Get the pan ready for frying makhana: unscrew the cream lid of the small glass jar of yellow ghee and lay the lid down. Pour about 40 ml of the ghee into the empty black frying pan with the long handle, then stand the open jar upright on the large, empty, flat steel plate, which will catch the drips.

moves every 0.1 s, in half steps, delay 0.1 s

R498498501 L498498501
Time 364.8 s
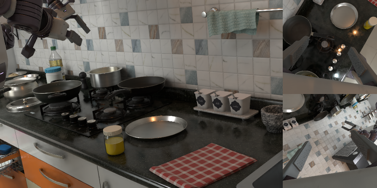C515 R438520511509536593406471520104e379526423 L432531635556582490452521415104e348473685

hold
L500502500499502498500
R496500500 L502504496496502498500
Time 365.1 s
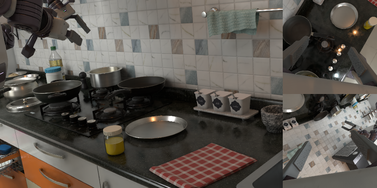C515 R439520511509536593406471520104e380526423 L432531635556582490452521415104e348473685

L506508494492504498500e502516511
L510510494488506495500e498522513
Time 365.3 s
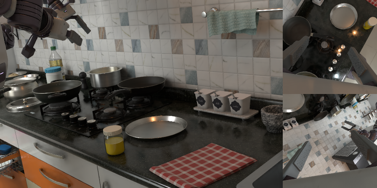C515 R438521511509536593406471520104e379526423 L433532634556582487452520415104e348475686

L516512491486508492500e501532518
L520516486483508491500e506540522
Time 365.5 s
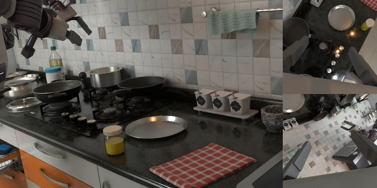C515 R438521511509536593406471520104e379526423 L434533633557580482450517415104e348478688

L522518482481510490500e508548525
L527520479480510489500e510556529
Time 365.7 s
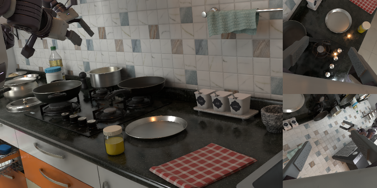C515 R438521511509536593406471520104e379526423 L437535632559577475448513416104e348483691

L532520475478510485500e512562528
L534522471474510483500e513572527
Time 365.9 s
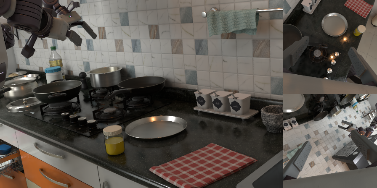C515 R438521511509536593406471520104e379526423 L440537629561572467445509417104e350489694

L536520467471510482500e517576525
L539520463471508482500e525580523
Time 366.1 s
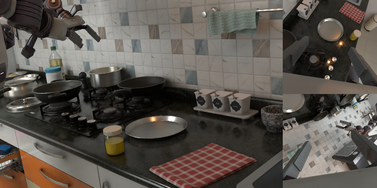C515 R438521511509536593406471520104e379526423 L443539627563567460443505418104e350493695

L540522458471506482500e533582518
L542524453471506482500e539588515
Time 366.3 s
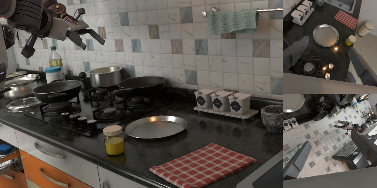C515 R438521511509536593406471520104e379526423 L448542622566556450440499420104e355506698

L542524448473504481500e543590510
L541526444473502481500e546596503
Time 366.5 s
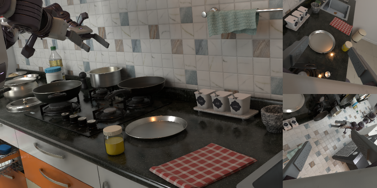C515 R438521511509536593406471520104e379526423 L453545617568546443438495422104e359515699

L539530440472500484500e555596496
L536534435476498486500e560588488
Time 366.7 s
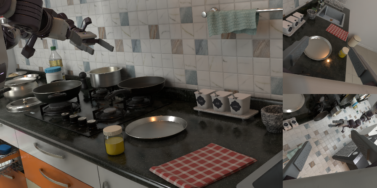C515 R438520511509536593406471520104e379526423 L458548611570536439437491423104e364525699

L533536430480498489500e569580479
L526542425483498494500e570576473
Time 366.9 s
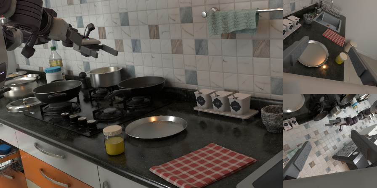C515 R438521511509536593406471520104e379526423 L461551605572529437437488423104e368529698

L521546421486498496500e571572468
L514550418489498497500e575564461
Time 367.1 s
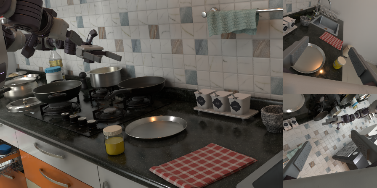C515 R438521511509536593406471520104e379526423 L465557595573522435437483424104e379541694

L507554417495498499500e574556457
L498556418499498503500e572548453
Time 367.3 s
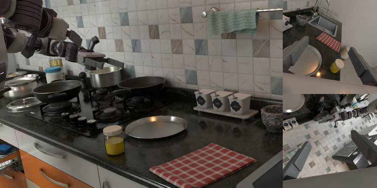C515 R438521511509536593406471520104e379526423 L466561589573520435438481424104e382544691

L490560420503500505500e572540449
L486562425507502505500e568532449
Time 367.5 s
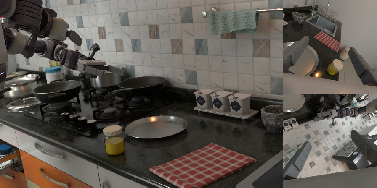C515 R438521511509536593406471520104e379526423 L466568578574521436439480424104e393551684

L479562429509502504500e566526446
L474560436512504505500e561518446
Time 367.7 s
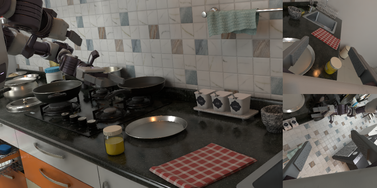C515 R438521511509536593406471520104e379526423 L465575570573524436438482424104e400554678

L471560443516504504500e558512448
L472554452516504504500e552506451
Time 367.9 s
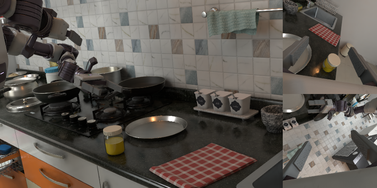C515 R438521511509536593406471520104e379526423 L462582563571528436437485424104e406556673

L470550460515506503500e547500454
L470546469517506502500e539500459
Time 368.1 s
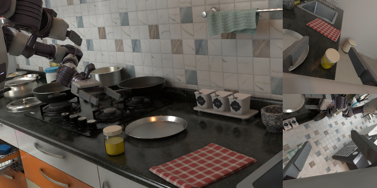C515 R438521511509536593406471520104e379526423 L459588558570533437436488424104e411557668

L473542477517504502500e536498463
L477534481514504501500e531496466
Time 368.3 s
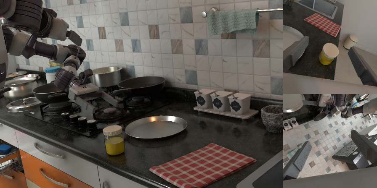C515 R438521511509536593406471520104e379526423 L456592555568537437435493425104e414557663

L480530486512504500500e526494473
L483522491509502499500e520494479
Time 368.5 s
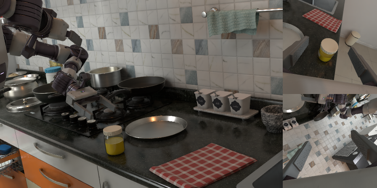C515 R438521511509536593406471520104e379526423 L454596553568541438434497425104e417557660

L486516496507502500500
L492506498
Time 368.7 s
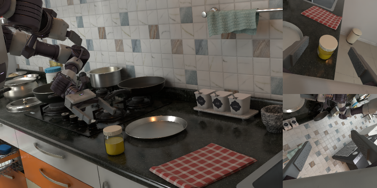C515 R438521511509536593406471520104e379526423 L453599552567543439433499426104e418557659

L497502502
L497500502
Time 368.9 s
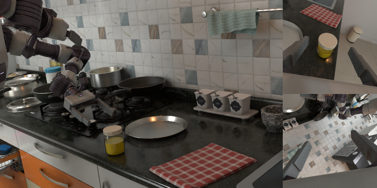C515 R438521511509536593406471520104e379526423 L452599552567543439433500426104e418557658

hold
hold
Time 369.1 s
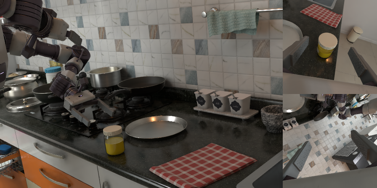C515 R438521511509536593406471520104e379526423 L452599552567543439433500426104e418557658

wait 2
L497498502
L495496503
hold
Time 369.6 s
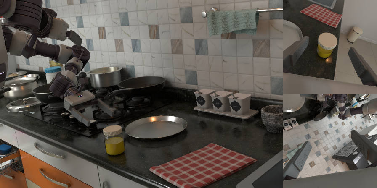C515 R438521511509536593406471520104e379526423 L452599552567543439433500426104e418557659

hold
hold
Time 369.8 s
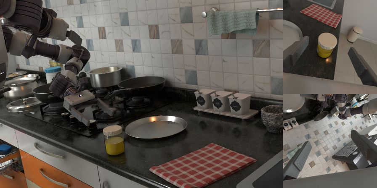C515 R438521511509536593406471520104e379526423 L452599552567543439433500426104e418557659

R501506509496506516500 L502512499498500497500
R506516518492514535500 L509526495494500494500
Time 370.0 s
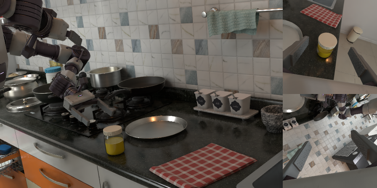C515 R438521511509536593407470521104e379526423 L452599552567543439433500426104e418557659

R513526527487524554500 L516538491493500492500
R516536532483534570500 L521544488491500489500
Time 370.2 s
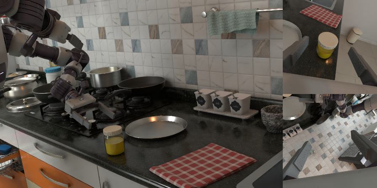C515 R440524513509542590418452530104e384525425 L454604550568539438433500426104e416562657

R519542537480544581500e557478530 L523550484491500489500e492544470
R519546540477552588500e552462530 L524550481491500489500e497538467
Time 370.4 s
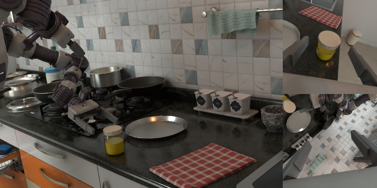C515 R443529517508550586441433545104e390524428 L457609548570534437433500426104e414567654

R519548540477560588500e549454532 L526546478492500491500
R518548538478564585500e545450534 L526540478494500494486
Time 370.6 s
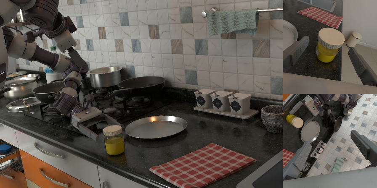C515 R445534521508560580476424560104e395519431 L460614546570530436433500426104e414571650

R518548538477568580500e545446538 L523530480496500498500
R519550537476574579500e548444546 L520522483
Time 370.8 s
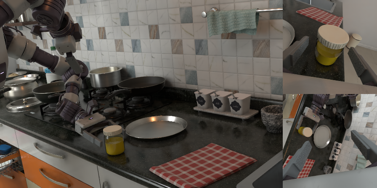C515 R447539525507568573515427567104e400513435 L463618543571528435433500426098e415573647

R519550537476578574500e550452550 L515514489499500498500
R518550536476580570500e550450559 L508508493500500500460
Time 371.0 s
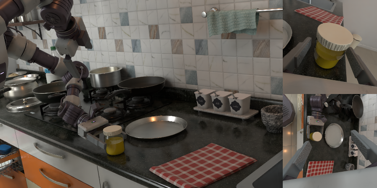C515 R450545529506576565552442563104e405508440 L465620542571528435432500426090e415574645

R517550534474584563500e548450562 L501502497500500500460
R519550533474588559500e547452570 L498498501500500500460
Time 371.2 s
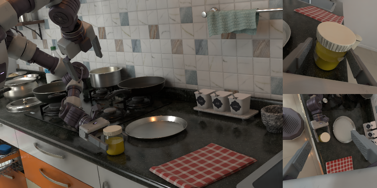C515 R452550532505583556580463547104e410503446 L465620541571528435432500426077e415574644

R518550531474592555500e548460574 L497498502500500500460
R517550529474596550500e545458581 L498498501500498500460
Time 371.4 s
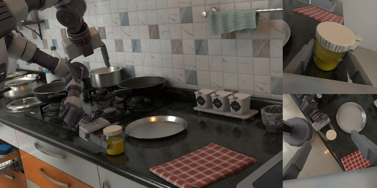C515 R454556535504589546597485520104e415498454 L465620541571528435432500426069e415574644

R514552529474596543500e542464584 L498498501500498500490
R515552526474598538500e540472588 L498498501500500500490
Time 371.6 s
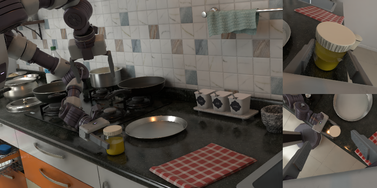C515 R456560537504592539600499494104e417496458 L465620541571528436433500426069e415574644

R514554524473602534500e537476596 L498498501500502500490
R513552522474600527476e531480597
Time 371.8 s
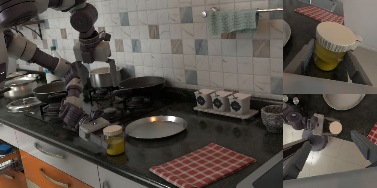C515 R458568541502597526586511450104e423491472 L465620541571528435433500426068e415574644

R512550521474596520500e529492594
R509548516476590514500e525496590
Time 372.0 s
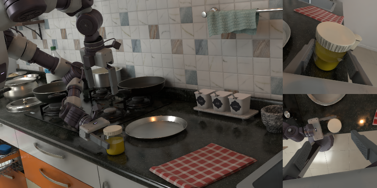C515 R460573543502599515562511422099e426490482 L465620541571528435432500426068e416574644

R506542510480576509500e519504577 L497490499
R504534507482564506500e516512563 L497482499
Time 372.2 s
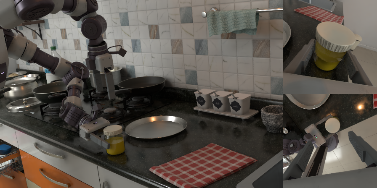C515 R461577544501600509542508410086e428490486 L465620541571528435432500426068e416574644

R502524503488546503500 L497472499
R500514500491532501500 L497468499
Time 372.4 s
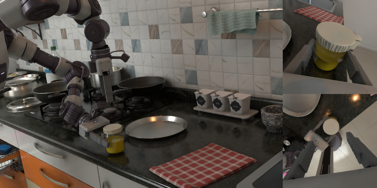C515 R462581545500600502519502402080e430491495 L465618542571528435433500426068e416572645

R497508499496516500500 L496470498499500498500
L496478498
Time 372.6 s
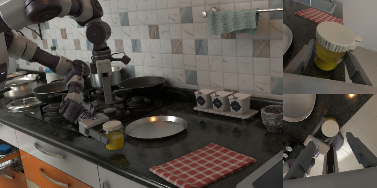C515 R462582545500600500512500401080e430492496 L465615542571528435433500426068e417571646

L499486498
hold
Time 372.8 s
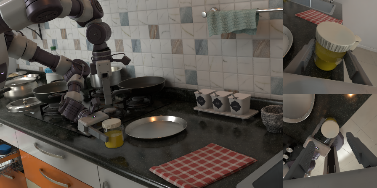C515 R462582545500600500512500401080e430492496 L465614542571528435433500426068e417571646

hold
L497498499
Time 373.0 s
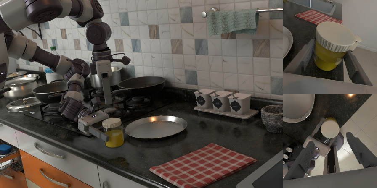C515 R462582545500600500512500401080e430492496 L466613542571528435433500426068e417571646

hold
hold
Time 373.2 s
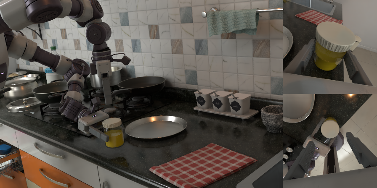C515 R462582545500600500512500401080e430492496 L466613542571528435433500426068e417571646

R495496499 L496498498
L495498496
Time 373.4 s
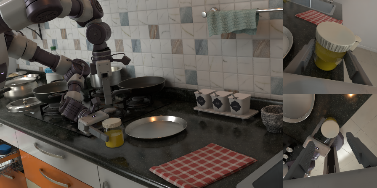C515 R462582545500600500512500401080e430492496 L465614541571528435433500426068e417571646

hold
hold
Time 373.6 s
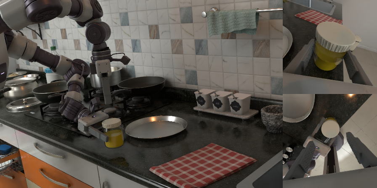C515 R462582545500600500512500401080e430492496 L465614541571528435433500426068e417571646

hold
R496524498
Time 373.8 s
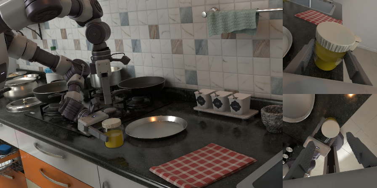C515 R462582545500600500512500401080e430492496 L465614541571528435433500426068e417571646

R496550498
R496570498
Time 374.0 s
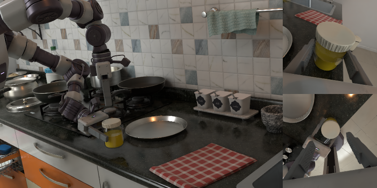C515 R461585545500600500512500401080e431493496 L465614541571528435433500426068e417571646

R496574498
R495566499 L499496498
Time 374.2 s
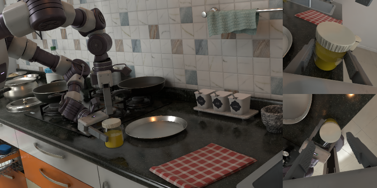C515 R461595545500600500512500401080e433501496 L465614541571528435433500426068e417571646

R496552498
R497534499 L497496499
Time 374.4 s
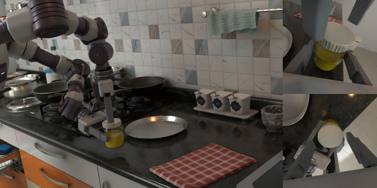C515 R461600545500600500512500401080e434503496 L465613541571528435433500426068e417571646

R497520499
R497510499e501504506
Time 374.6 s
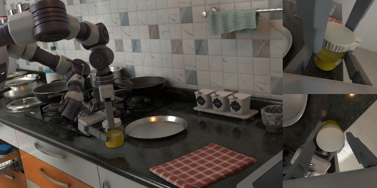C515 R461604545500600500512500401080e434507497 L465613541571528435433500426068e417571646

R497504499
R497500499
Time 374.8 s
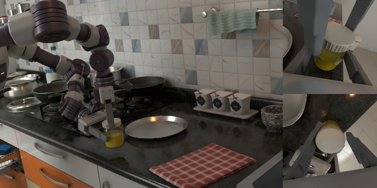C515 R461604545500600500512500401080e434507497 L465613541571528435433500426068e417571646

hold
R497498499500500500460
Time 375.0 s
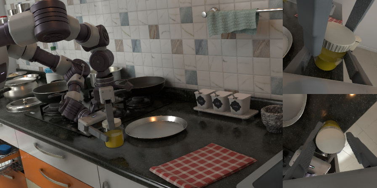C515 R461605545500600500512500401080e434507497 L465613541571528435433500426068e417571646

R497498499500500500460
R497498499500500500460
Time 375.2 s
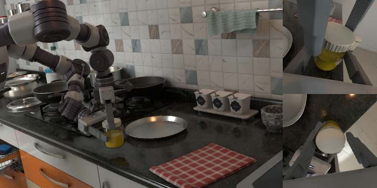C515 R461605545500600500512500401075e434507497 L465613541571528435433500426068e417571646

R497498499500500500460
R497498499502500499460
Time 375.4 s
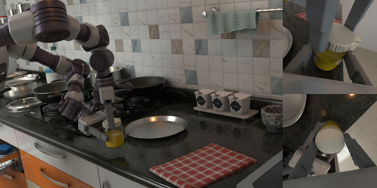C515 R461605544500600500512500401066e434507497 L465613541571527435433500426068e417571646

R497498502502500499490
R496498500500500500490
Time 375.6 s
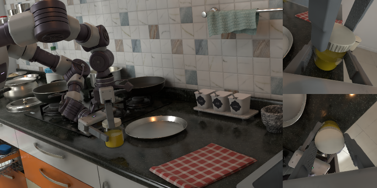C515 R461605544500600500512500401065e434507497 L465613541571528435433500426068e417571646

R497498502500500500490
R498496501500492500500
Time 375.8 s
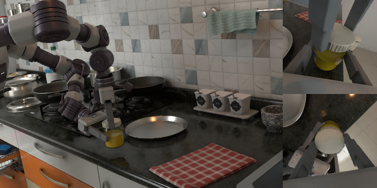C515 R461605544500600500512500401065e434507497 L465613541571527435433500426068e417571646

R498496501502476499500
R496498500502452499500
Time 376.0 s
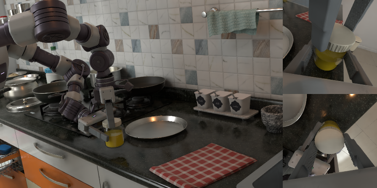C515 R462605545500600500517500401065e434507497 L466613542573527437435500424068e416572645

R495498499500428500500
R496496500500408500500e496476514
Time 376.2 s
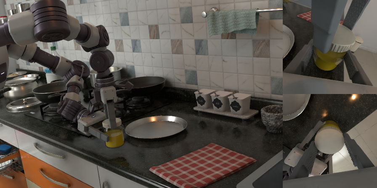C515 R461605544500600500539500408065e434506497 L466613541573527437435500424068e416573645

R497496502500396500500
R497496502500388500500
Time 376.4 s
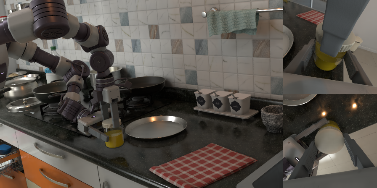C515 R461605544500600499570500428065e434503499 L465613541572527436433500425068e417572646

R496496505503390501500
R495496503503392501500e495476515
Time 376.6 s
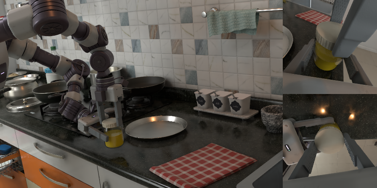C515 R461605544500600499588500453065e434502499 L465613542571527435433500426068e417571646

R495496503503392501500
R495496503501390502500e499494510
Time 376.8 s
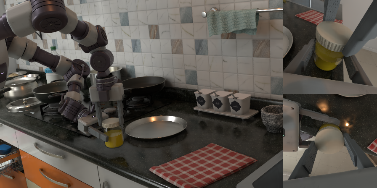C515 R462605544500600499600500499065e433498501 L465613541571527435433500426068e417571646

R496496505501392502500
R495496503503392501500e501502502
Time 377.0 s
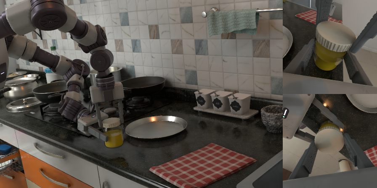C515 R462604544500600499593500537065e433497502 L465613541571527435433500426068e416571646

R493496504503390501500e500502500
R493496504501392502500e501504502
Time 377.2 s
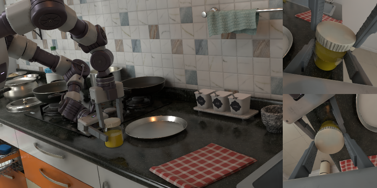C515 R462604544501600499571500571065e433497502 L465613541571527435433500426068e416571646

R493496504501390502500e500500504
R493496504501390502500e501502502
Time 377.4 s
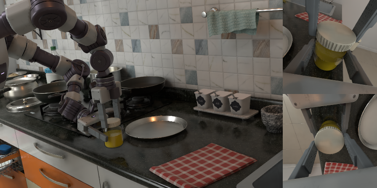C515 R462604544501600499538500593065e433497502 L465613541571527435433500426068e416571646

R492496502501392502500e502508499
R492496502501390502500e501502502
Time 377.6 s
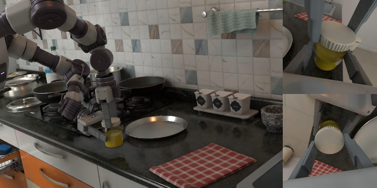C515 R462604544501600499499501600065e433497502 L465613541571527435432500426068e416572646

R493496500501392502500e501502502
R493496500501392502500e501502502
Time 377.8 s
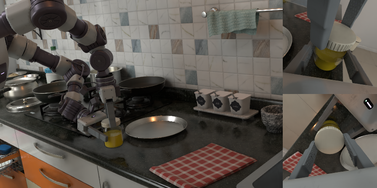C515 R462604544501600499470501595065e433497502 L465613541571527435432500426068e416571646

R493498500501392502500e502506499
R493496500499390503500
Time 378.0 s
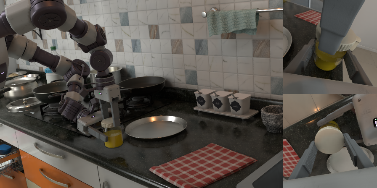C515 R462604544501600500429501570065e432497502 L465613541571527435432500426068e417571646

R493496500499390503500e501504502
R495496499501390502500e502508499
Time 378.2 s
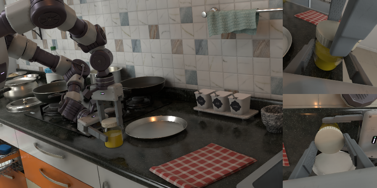C515 R462604544501600500411501546065e432496502 L465613541571527435432500426068e417571646

R495496499501392502500e502506499
R496496498500402500500
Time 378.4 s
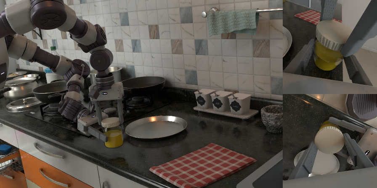C515 R461604545500600500400500499065e432497502 L465613541571528435432500426068e417571646

R495496499500414500500e503508501
R495494499500442500500
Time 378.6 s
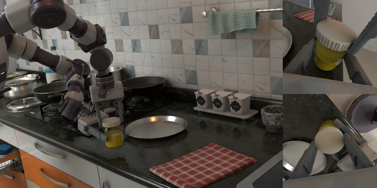C515 R461604545500600500406500466065e432496502 L465614541571528435432500426068e417571646

R496494498500474500500
R497490499
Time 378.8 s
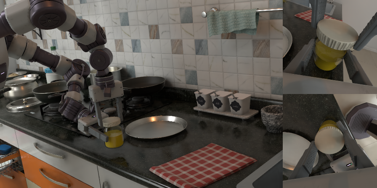C515 R461603545500600500410500456065e432496501 L465613541571528435432500426068e417571646

R497488499
R497490499
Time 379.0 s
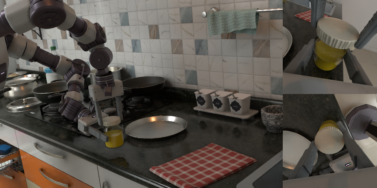C515 R461602545500600500410500456065e432496501 L465613541571528435433500426068e417571646

hold
R497498499500500500500
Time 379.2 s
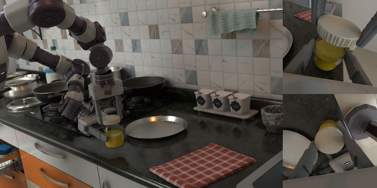C515 R461602545500600500410500456065e432495501 L465613541571528435433500426068e417571646

hold
hold
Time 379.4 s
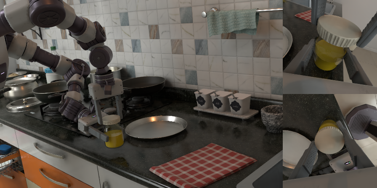C515 R461602545500600500410500456065e432495501 L465613541571528435433500426068e417571646

R498480497
R505464493
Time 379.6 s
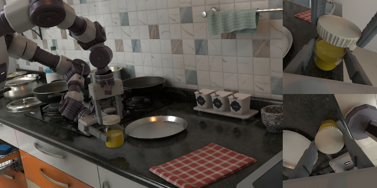C515 R461600545500600500410500456065e432494501 L466614541571528435433500426068e417571646

R525460479
R547468461 L496494500
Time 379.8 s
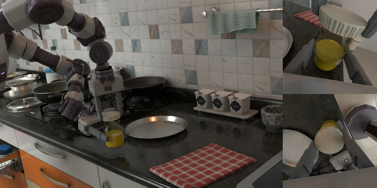C515 R462597544500600500410500456065e431493501 L465613541571528435433500426068e417571646

R569484444e506520487 L499484505500498500500
R583500436e511536491 L503468512
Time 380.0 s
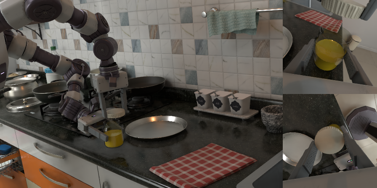C515 R468594539500600500410500456065e431491499 L465613541571528435433500426068e417571646

R584516433 L505450520500496500500
R578528439 L505434529499494498500
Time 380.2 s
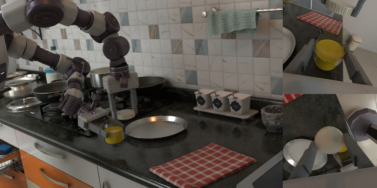C515 R480596530499600501410500456065e432497498 L466608544572528436434500425068e417568649

R556556453 L506420545499492498500
R534582471 L509412555499490498500e504442546
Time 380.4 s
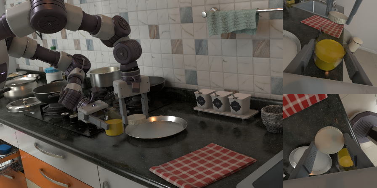C515 R487601525499600501410500456065e434502500 L467600548574528439436500423068e417564654

R515598486 L511412567500486500500
R504598495 L515422577500484500500
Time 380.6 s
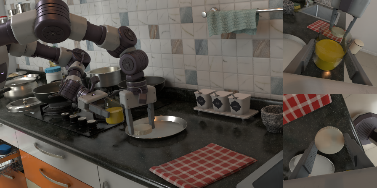C515 R489611523499600500410500456065e435511502 L469591555577528442440500420068e417557659

R496588500 L519434588500480500500
R494572501 L520446597499478498500
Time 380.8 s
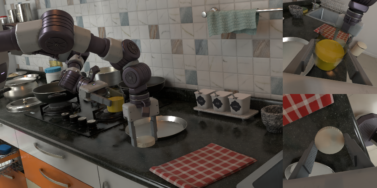C515 R489619522499600500410500456065e436515503 L470585562579528446444500417068e416554663

R496552500 L519460605499476498500e465458555
R496538500 L519472609499476498500
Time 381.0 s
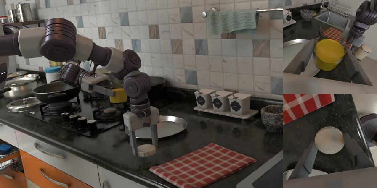C515 R489627523500600500410500456065e436523505 L473579576585528454453500412068e411548672

R495524499 L522484610500474500500
R496514498500500500515 L522492610500474500500
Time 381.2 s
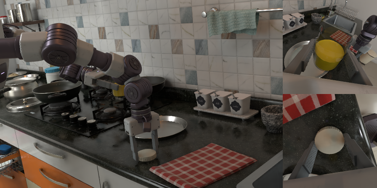C515 R489630523500600500410500456065e436525505 L476578588588528462461499408068e406545678

L520494611500472500500
L520496613498472501500e462472534
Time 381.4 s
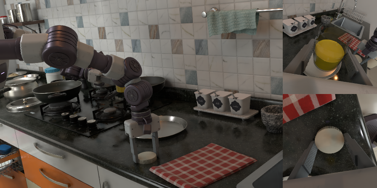C515 R489631523500600500410500456074e436526506 L479577600592528471470499404068e400542682

L518496610494472501500
R496496498 L520496613490470503500
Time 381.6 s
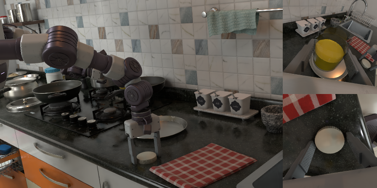C515 R489631523500600500410500456080e436526506 L482577612594528480480497402068e396539686

R496480498 L519500612489468504500
R494460497499500498524 L518500610487468505500
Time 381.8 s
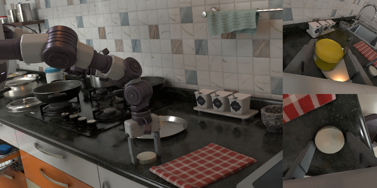C515 R489630523500600500410500456080e436525505 L484577624595529490492492401068e391537689

R487438494501500497500 L516502607484468505500
R476424486501500495500e496440445 L516502607481468507500
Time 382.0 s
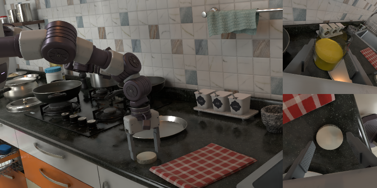C515 R488624523501600500410501456087e436519502 L487578636595531499504486401068e387534691

R458420476500500488500e487444406 L512504600481470507500
R441422467501500481500e476442387 L510506593479470508500
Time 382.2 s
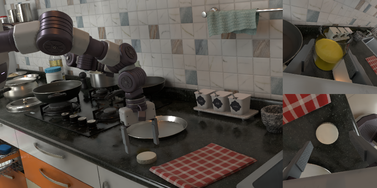C515 R485615521505600500410504456104e435512492 L489579647594534507515480403068e384532693

R428428461501500478500e464444382 L510506589477470509500
R423436459500500477500e458450395 L510504589476470507500
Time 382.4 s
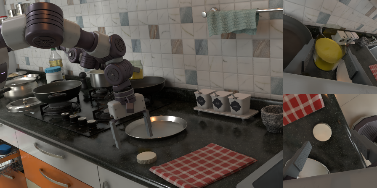C515 R478607517513599500411512456104e430506479 L490580656592537514526472407068e382530694

R423444459500500477500e455456411 L510508585478472506500
R430448462501500478500 L509508578478474506500
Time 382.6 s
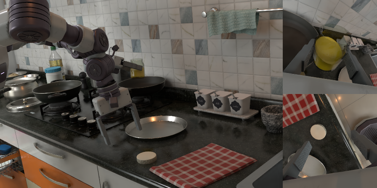C515 R470601513523597500413520456104e425501469 L492581666589541520536466413068e381528695

R441458470502500483500 L507506568482476506500
R453468474500500488500 L504504555486480504500
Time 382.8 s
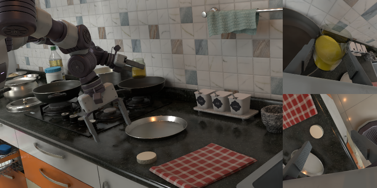C515 R464596510530595501414527456104e420497462 L493582674586545525544461419068e381527695

R465476479499500491500 L503502537489486504500
R475482485499500494500 L502500527492490502500
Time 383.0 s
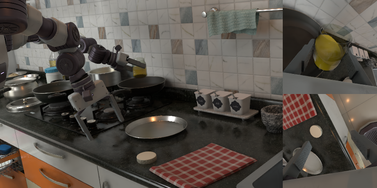C515 R460594508533594500416530456104e418496459 L493583678584547528549458424068e381527695

R486490492 L500496512
hold
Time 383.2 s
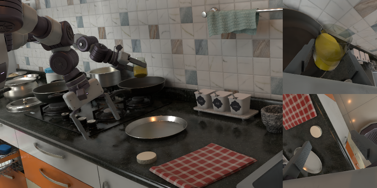C515 R459593507535594500416531455104e417495458 L494583680583548529551457425068e382527694

R496500498 L497496499
hold
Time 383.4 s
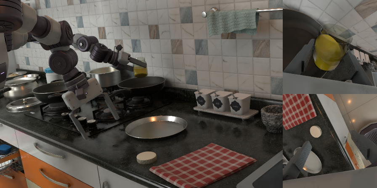C515 R458593507534594500416531455104e417495458 L494583680583548529551457425068e382527695

R496500498
R496500498502500499500
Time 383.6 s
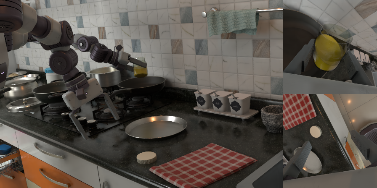C515 R458593507534594500416531455104e417495458 L494583680583548529551457425068e382527695

L497494495
hold
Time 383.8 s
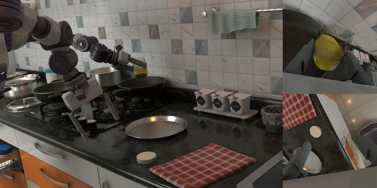C515 R458593507534594501416531456104e416495457 L494583680583548529551457425068e382527695

hold
hold
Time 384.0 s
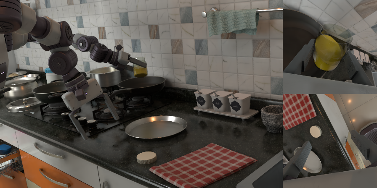C515 R458593507535594501416531456104e416495457 L494583680583548529551457425068e382527694

L499500494488500500500
L499506491476500498500
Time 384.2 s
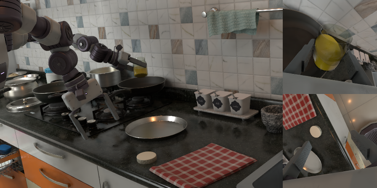C515 R458593507534594501416531456104e416495457 L494583680583549527551455427068e382527695

L497508490469500499500
L497508490469500499500
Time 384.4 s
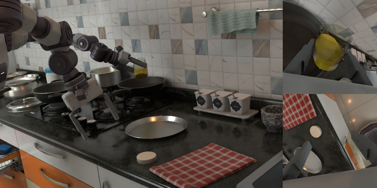C515 R458593507534594501416531456104e416495457 L494584679583551522551446432068e380527695

L497510490471500498500e500494500
L498512492471500498500e500494500
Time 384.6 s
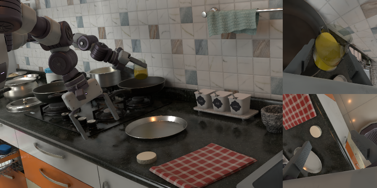C515 R458593507535594501416531456104e416495457 L494586678583553516551439439068e380526695

L499510494471500498500e499502498
L498510492469500499500
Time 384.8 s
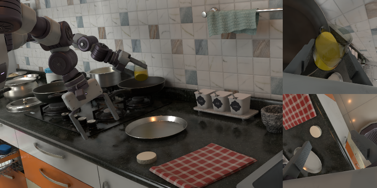C515 R458593507535594501416531456104e416495457 L494588678583555510551433446068e379526695

L497510495469500499500
L497510495472500500500
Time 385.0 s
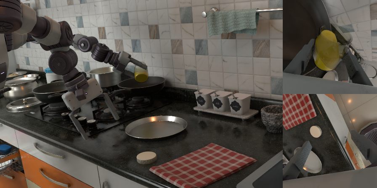C515 R458593507535594501416531456104e416495457 L494589677583556504551427454068e378527696

L496506498477500500500
L498500497478500499500
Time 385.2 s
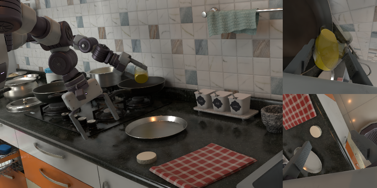C515 R458593507535594501416531456104e416495457 L494590677583556499551423461068e378527696

L498498497483500498500
L495498496486500499500
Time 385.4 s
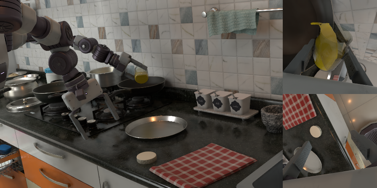C515 R458593507535594501416531456104e416495457 L494591677583555495551421466068e377527696

L496498498488500500500
L497498499493500500500
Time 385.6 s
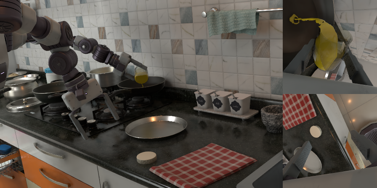C515 R458593507534594501416531456104e416495457 L494591677583555493551420469068e377527696

hold
L498498497499500498500
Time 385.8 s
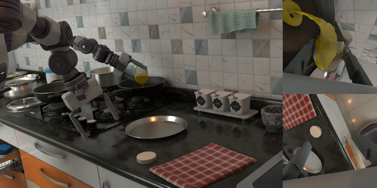C515 R458593507535594501416531456104e416495457 L494591677583555491551419471068e377528696

hold
L496496498
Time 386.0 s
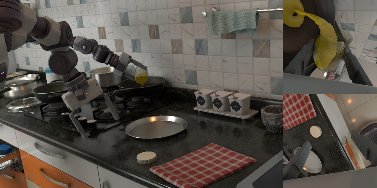C515 R458593507534594501416531456104e416495457 L494591677583555491550419471068e377528696

hold
hold
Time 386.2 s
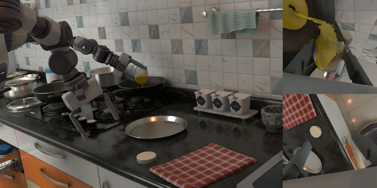C515 R458593507535594501416531456104e416495457 L494591677583555491550419471068e377528696

hold
hold
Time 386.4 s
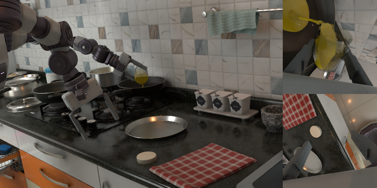C515 R458593507535594501416531456104e416495457 L494591677583555491550419471068e377528696

hold
hold
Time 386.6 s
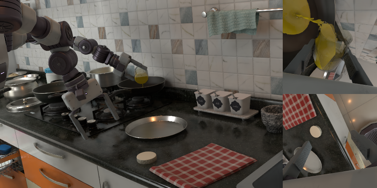C515 R458593507535594501416531456104e416495457 L494591677583555491550419471068e377528696

hold
hold
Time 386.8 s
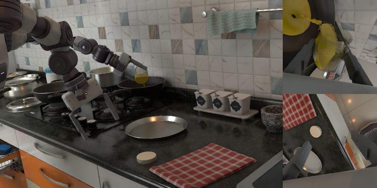C515 R458593507535594501416531456104e416495457 L494591677583555491550419471068e377528696

hold
hold
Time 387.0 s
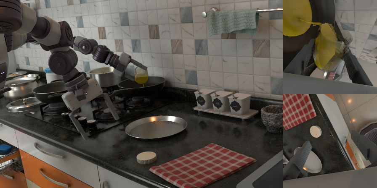C515 R458593507535594501416531456104e416495457 L494591677583555491550419471068e377528696

hold
hold
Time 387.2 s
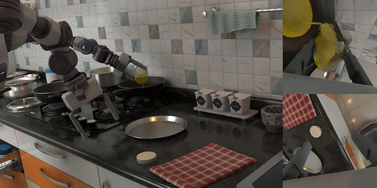C515 R458593507535594501416531456104e416495457 L494591677583555491550419471068e377528696

hold
hold
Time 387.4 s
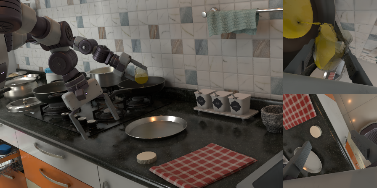C515 R458593507535594501416531456104e416495457 L494591677583555491550419471068e377528696

L496494498509500499500
L497490499521500500500
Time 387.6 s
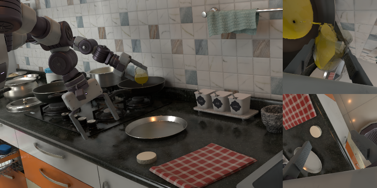C515 R458593507535594501416531456104e416495457 L494591677583555492550419469068e377528696

L499486498531500501500
L497484499535500500500
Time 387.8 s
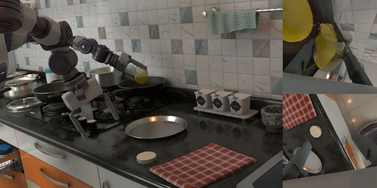C515 R458593507535594501416531456104e416495457 L494590677583555497550422463068e377528696

L497480499538500501500
L498476504538500501500
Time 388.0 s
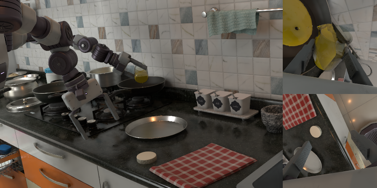C515 R458593507535594501416531456104e416495457 L494589677583555506551429451068e378527696

L498476504538500501500
L499478505539500500500
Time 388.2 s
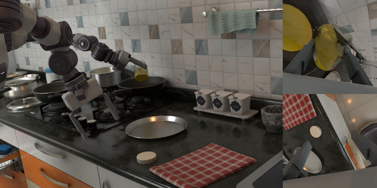C515 R458593507535594501416531456104e416495457 L494586678583554513551437441068e379527695

L497478506539500500500
L497480506538500498500
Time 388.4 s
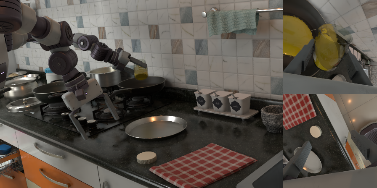C515 R458593507534594501416531456104e416495457 L494584679583552521551446433068e381527695

L498484508537500499500
L498490508533500501500
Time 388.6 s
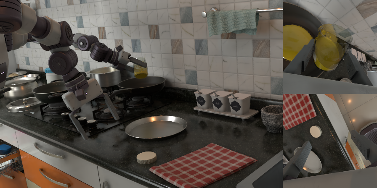C515 R458593507535594501416531456104e417495457 L494583680583548528551456426068e382527694

L498494504522500501500e518496494
hold
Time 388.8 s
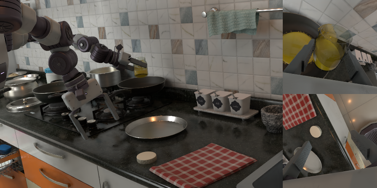C515 R458593507535594501416531456104e417495457 L494583681583546532551462423068e383527694

hold
L496496498
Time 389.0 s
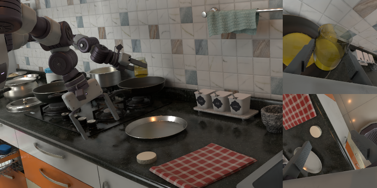C515 R458593507534594501416531456104e416495457 L494583681583546533551463422068e383526694

hold
hold
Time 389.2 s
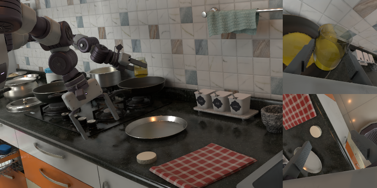C515 R458593507535594501416531456104e416495457 L494583681583546533551463422068e383526694

hold
hold
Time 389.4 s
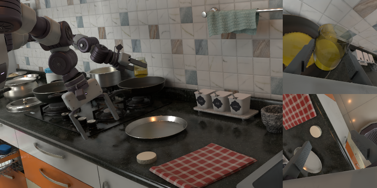C515 R458593507535594501416531456104e416495457 L494583681583546532551463422068e383526694

hold
hold
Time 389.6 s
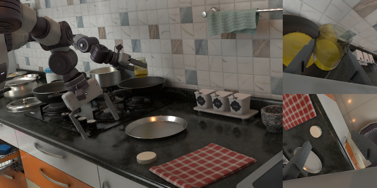C515 R458593507535594501416531456104e416495457 L494583681583546532551463422068e383526694

L500494484506502499500
L501494467512502497500
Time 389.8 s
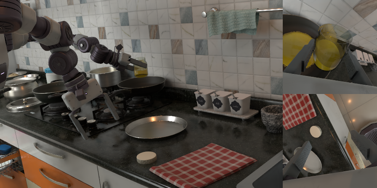C515 R458593507535594501416531456104e416495457 L494583680583545533551464421068e384527694

L506492443520504498500
L509492428525508499500
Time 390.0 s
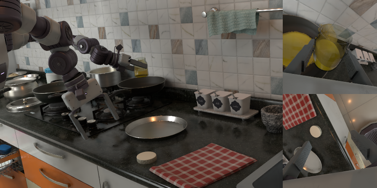C515 R458593507535594501416531456104e416495457 L495582675584543535549469419068e387527692

L513490407529510497500
L513490395533510497500
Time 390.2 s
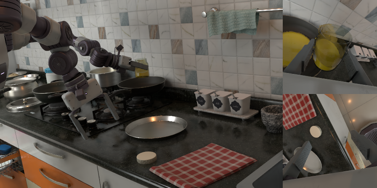C515 R458593507535594501416531456104e416495457 L496582665585538536546478414068e393529689

L515488390530510496500
L514490385526512497500
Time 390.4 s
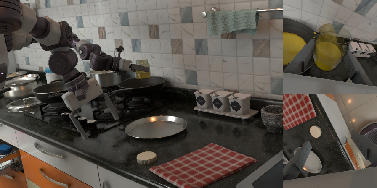C515 R458593507534594501416531456104e416495457 L498581654587533537543487410068e401530684

L515490387520512498500
L514492385516512500500
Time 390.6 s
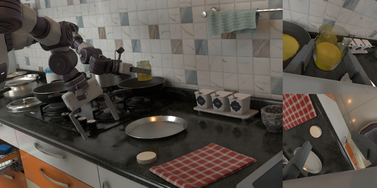C515 R458593507534594501416531456104e416495457 L500580642589530535539494408068e410529678

L513496386511512498500
L513498386506512499500
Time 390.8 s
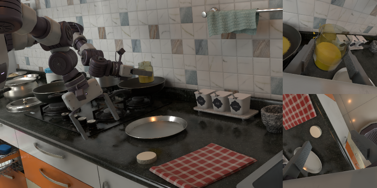C515 R458593507534594501416531456104e416495457 L501580630590528533535498406068e416530671

L514498385503512498500
R497498499 L513506386502512499500
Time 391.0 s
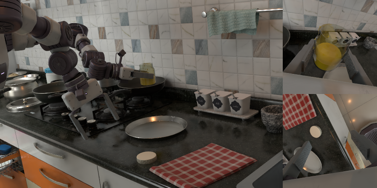C515 R458593507535594501416531456104e416495457 L503580618591527530531499405068e421534664

L513518391500510500500
L511536396500510500500
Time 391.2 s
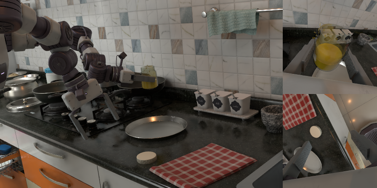C515 R458593507535594501416531456104e416495457 L504582606593527526527500404068e426537657

L509558409500508500500
L510572425500508500500
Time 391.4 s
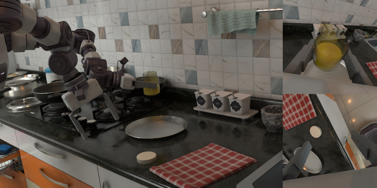C515 R458593507535594501416531456104e416495457 L506588596593527523524500403068e431538648

L504586447
L500586465
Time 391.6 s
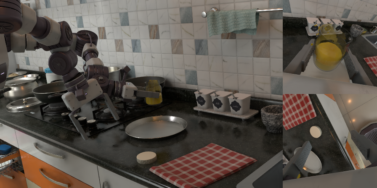C515 R458593507535594501416531456104e416495457 L507597590594527522523500403068e434541639

L498578480500502500500
L497562490
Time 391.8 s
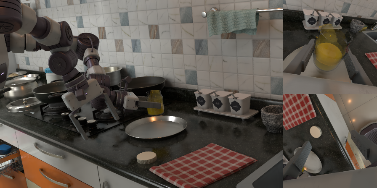C515 R458593507535594501416531456104e416495457 L507606587594527521522500402068e435544633

L496542498
L496530498
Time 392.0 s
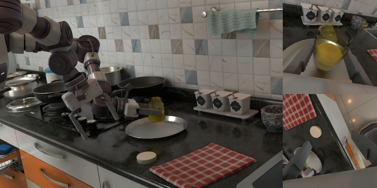C515 R458593507535594501416531456104e416495457 L507611587594527521522500402068e435546630

L497514499
hold
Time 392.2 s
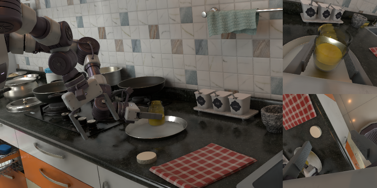C515 R458593507535594501416531456104e416495457 L507613587594527521522500402068e435547629

hold
hold
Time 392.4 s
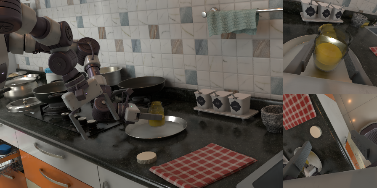C515 R458593507535594501416531456104e416495457 L507613587594527521522500402068e435547629

hold
hold
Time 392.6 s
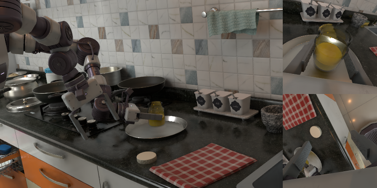C515 R458593507535594501416531456104e416495457 L507613587594527521522500402068e435547629

L499498505
hold
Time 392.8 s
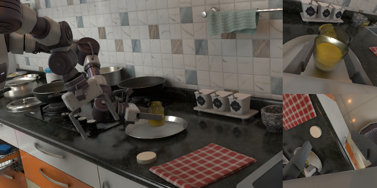C515 R458593507535594501416531456104e416495457 L507613587594527521522500402068e435547629

hold
hold
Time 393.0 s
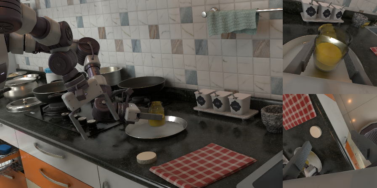C515 R458593507535594501416531456104e416495457 L507613587594527521522500402068e435547629

L496510500
L496520500500498500500
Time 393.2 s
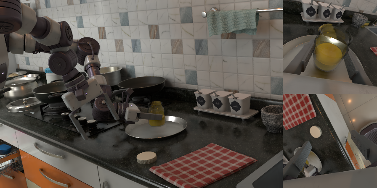C515 R458593507535594501416531456104e416495457 L507614587594527521522500402068e435547629

L497524499
L498520501
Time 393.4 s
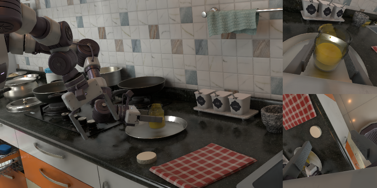C515 R458593507535594501416531456104e416495457 L507617587594528522523500403068e434549627

L498512501
L496508500
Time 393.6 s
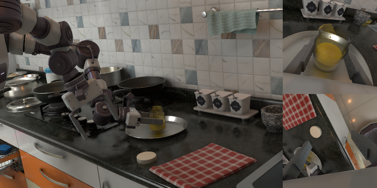C515 R458593507534594501416531456104e416495457 L507619587594528522523500403068e434550627

hold
hold
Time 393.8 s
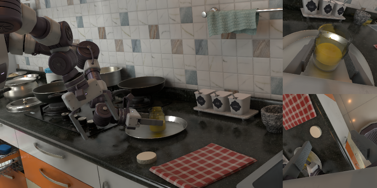C515 R458593507535594501416531456104e416495457 L507619587594527522523500403068e434550626

L498498501
hold
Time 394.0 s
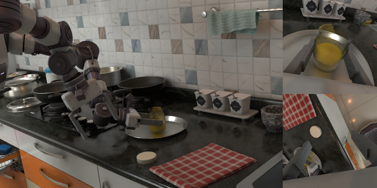C515 R458593507535594501416531456104e416495457 L507619587594528522523500403068e434550626

hold
hold
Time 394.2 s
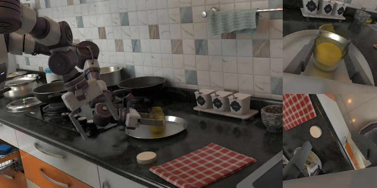C515 R458593507535594501416531456104e416495457 L507619587594528522523500403068e434550626

L498498501500500500536
hold
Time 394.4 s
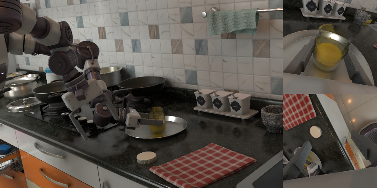C515 R458593507535594501416531456104e416495457 L507619587594528522523500403069e434550626

hold
hold
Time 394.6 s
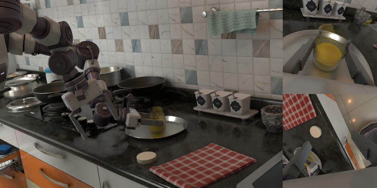C515 R458593507535594501416531456104e416495457 L507619587594528522523500403083e434550626

hold
hold
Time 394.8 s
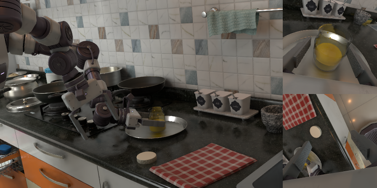C515 R458593507535594501416531456104e416495457 L507619587594528522523500403097e434550626

hold
hold
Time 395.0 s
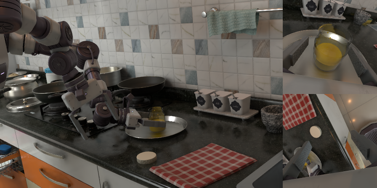C515 R458593507535594501416531456104e416495457 L507619587594528522523500403104e434550626

L491496501
L476494495
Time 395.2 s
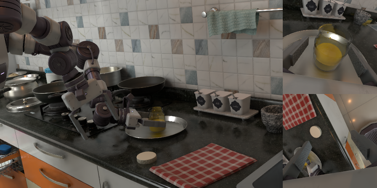C515 R458593507535594501416531456104e416495457 L506619587594528522523500403104e434550627

L458488492
L438480485
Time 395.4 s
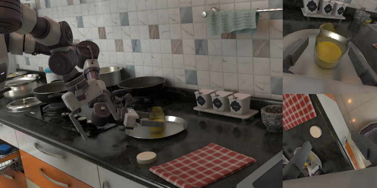C515 R458593507534594501416531456104e416495457 L502618586594528522522500403104e434550627

L425470483
L420454482
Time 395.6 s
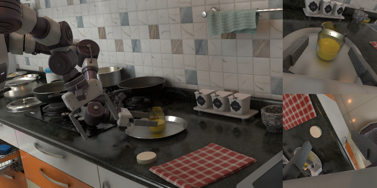C515 R458593507535594501416531456104e416495457 L495615584594528521522500403104e435548628

L423440482
L433432484
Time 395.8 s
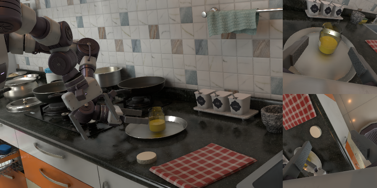C515 R458593507535594501416531456104e416495457 L486609582594528521522500402104e435547629

L447434489
L458440492e502484508
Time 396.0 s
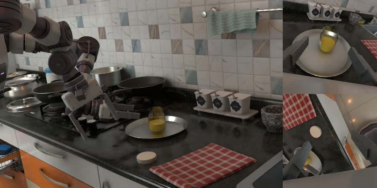C515 R458593507535594501416531456104e416495457 L480603581594528521522500402104e435545631

L466450494
L474464494
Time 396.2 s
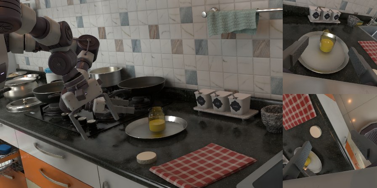C515 R458593507535594501416531456104e416495457 L477597580594528521522500403104e435544631

L483478498
L493488500
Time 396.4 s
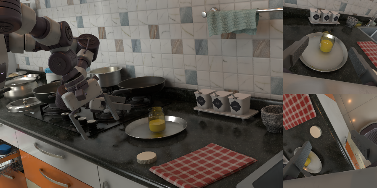C515 R458593507535594501416531456104e416495457 L475595580594528522522500403104e435543632

hold
L498498501
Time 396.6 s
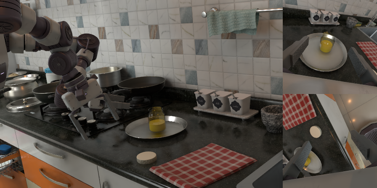C515 R458593507535594501416531456104e416495457 L475594580594528522523500403104e435543632

hold
hold
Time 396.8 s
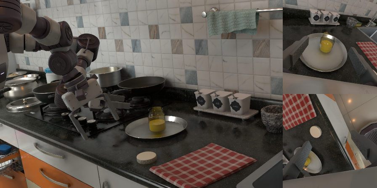C515 R458593507535594501416531456104e416495457 L475594580594528522523500403104e435543631

hold
hold
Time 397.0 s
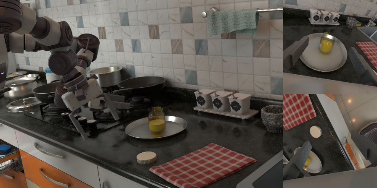C515 R458593507535594501416531456104e416495457 L475594580594528522523500403104e435543631

hold
hold
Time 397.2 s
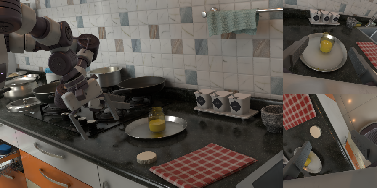C515 R458593507535594501416531456104e416495457 L475594580594528522523500403104e435543631

hold
hold
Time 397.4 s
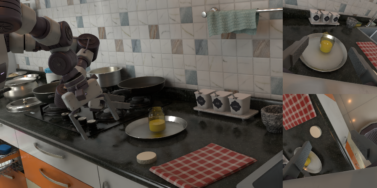C515 R458593507535594501416531456104e416495457 L475594580594528522523500403104e435543631

hold
hold
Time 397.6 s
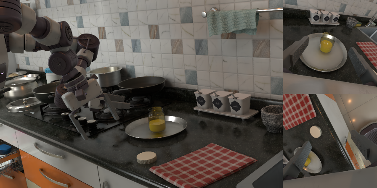C515 R458593507535594501416531456104e416495457 L475594580594528522523500403104e435543631

hold
hold
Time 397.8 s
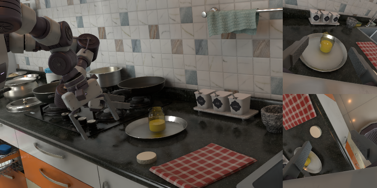C515 R458593507535594501416531456104e416495457 L475594580594528522523500403104e435543631

hold
hold
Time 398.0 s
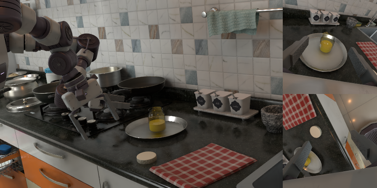C515 R458593507535594501416531456104e416495457 L475594580594528522523500403104e435543631

done
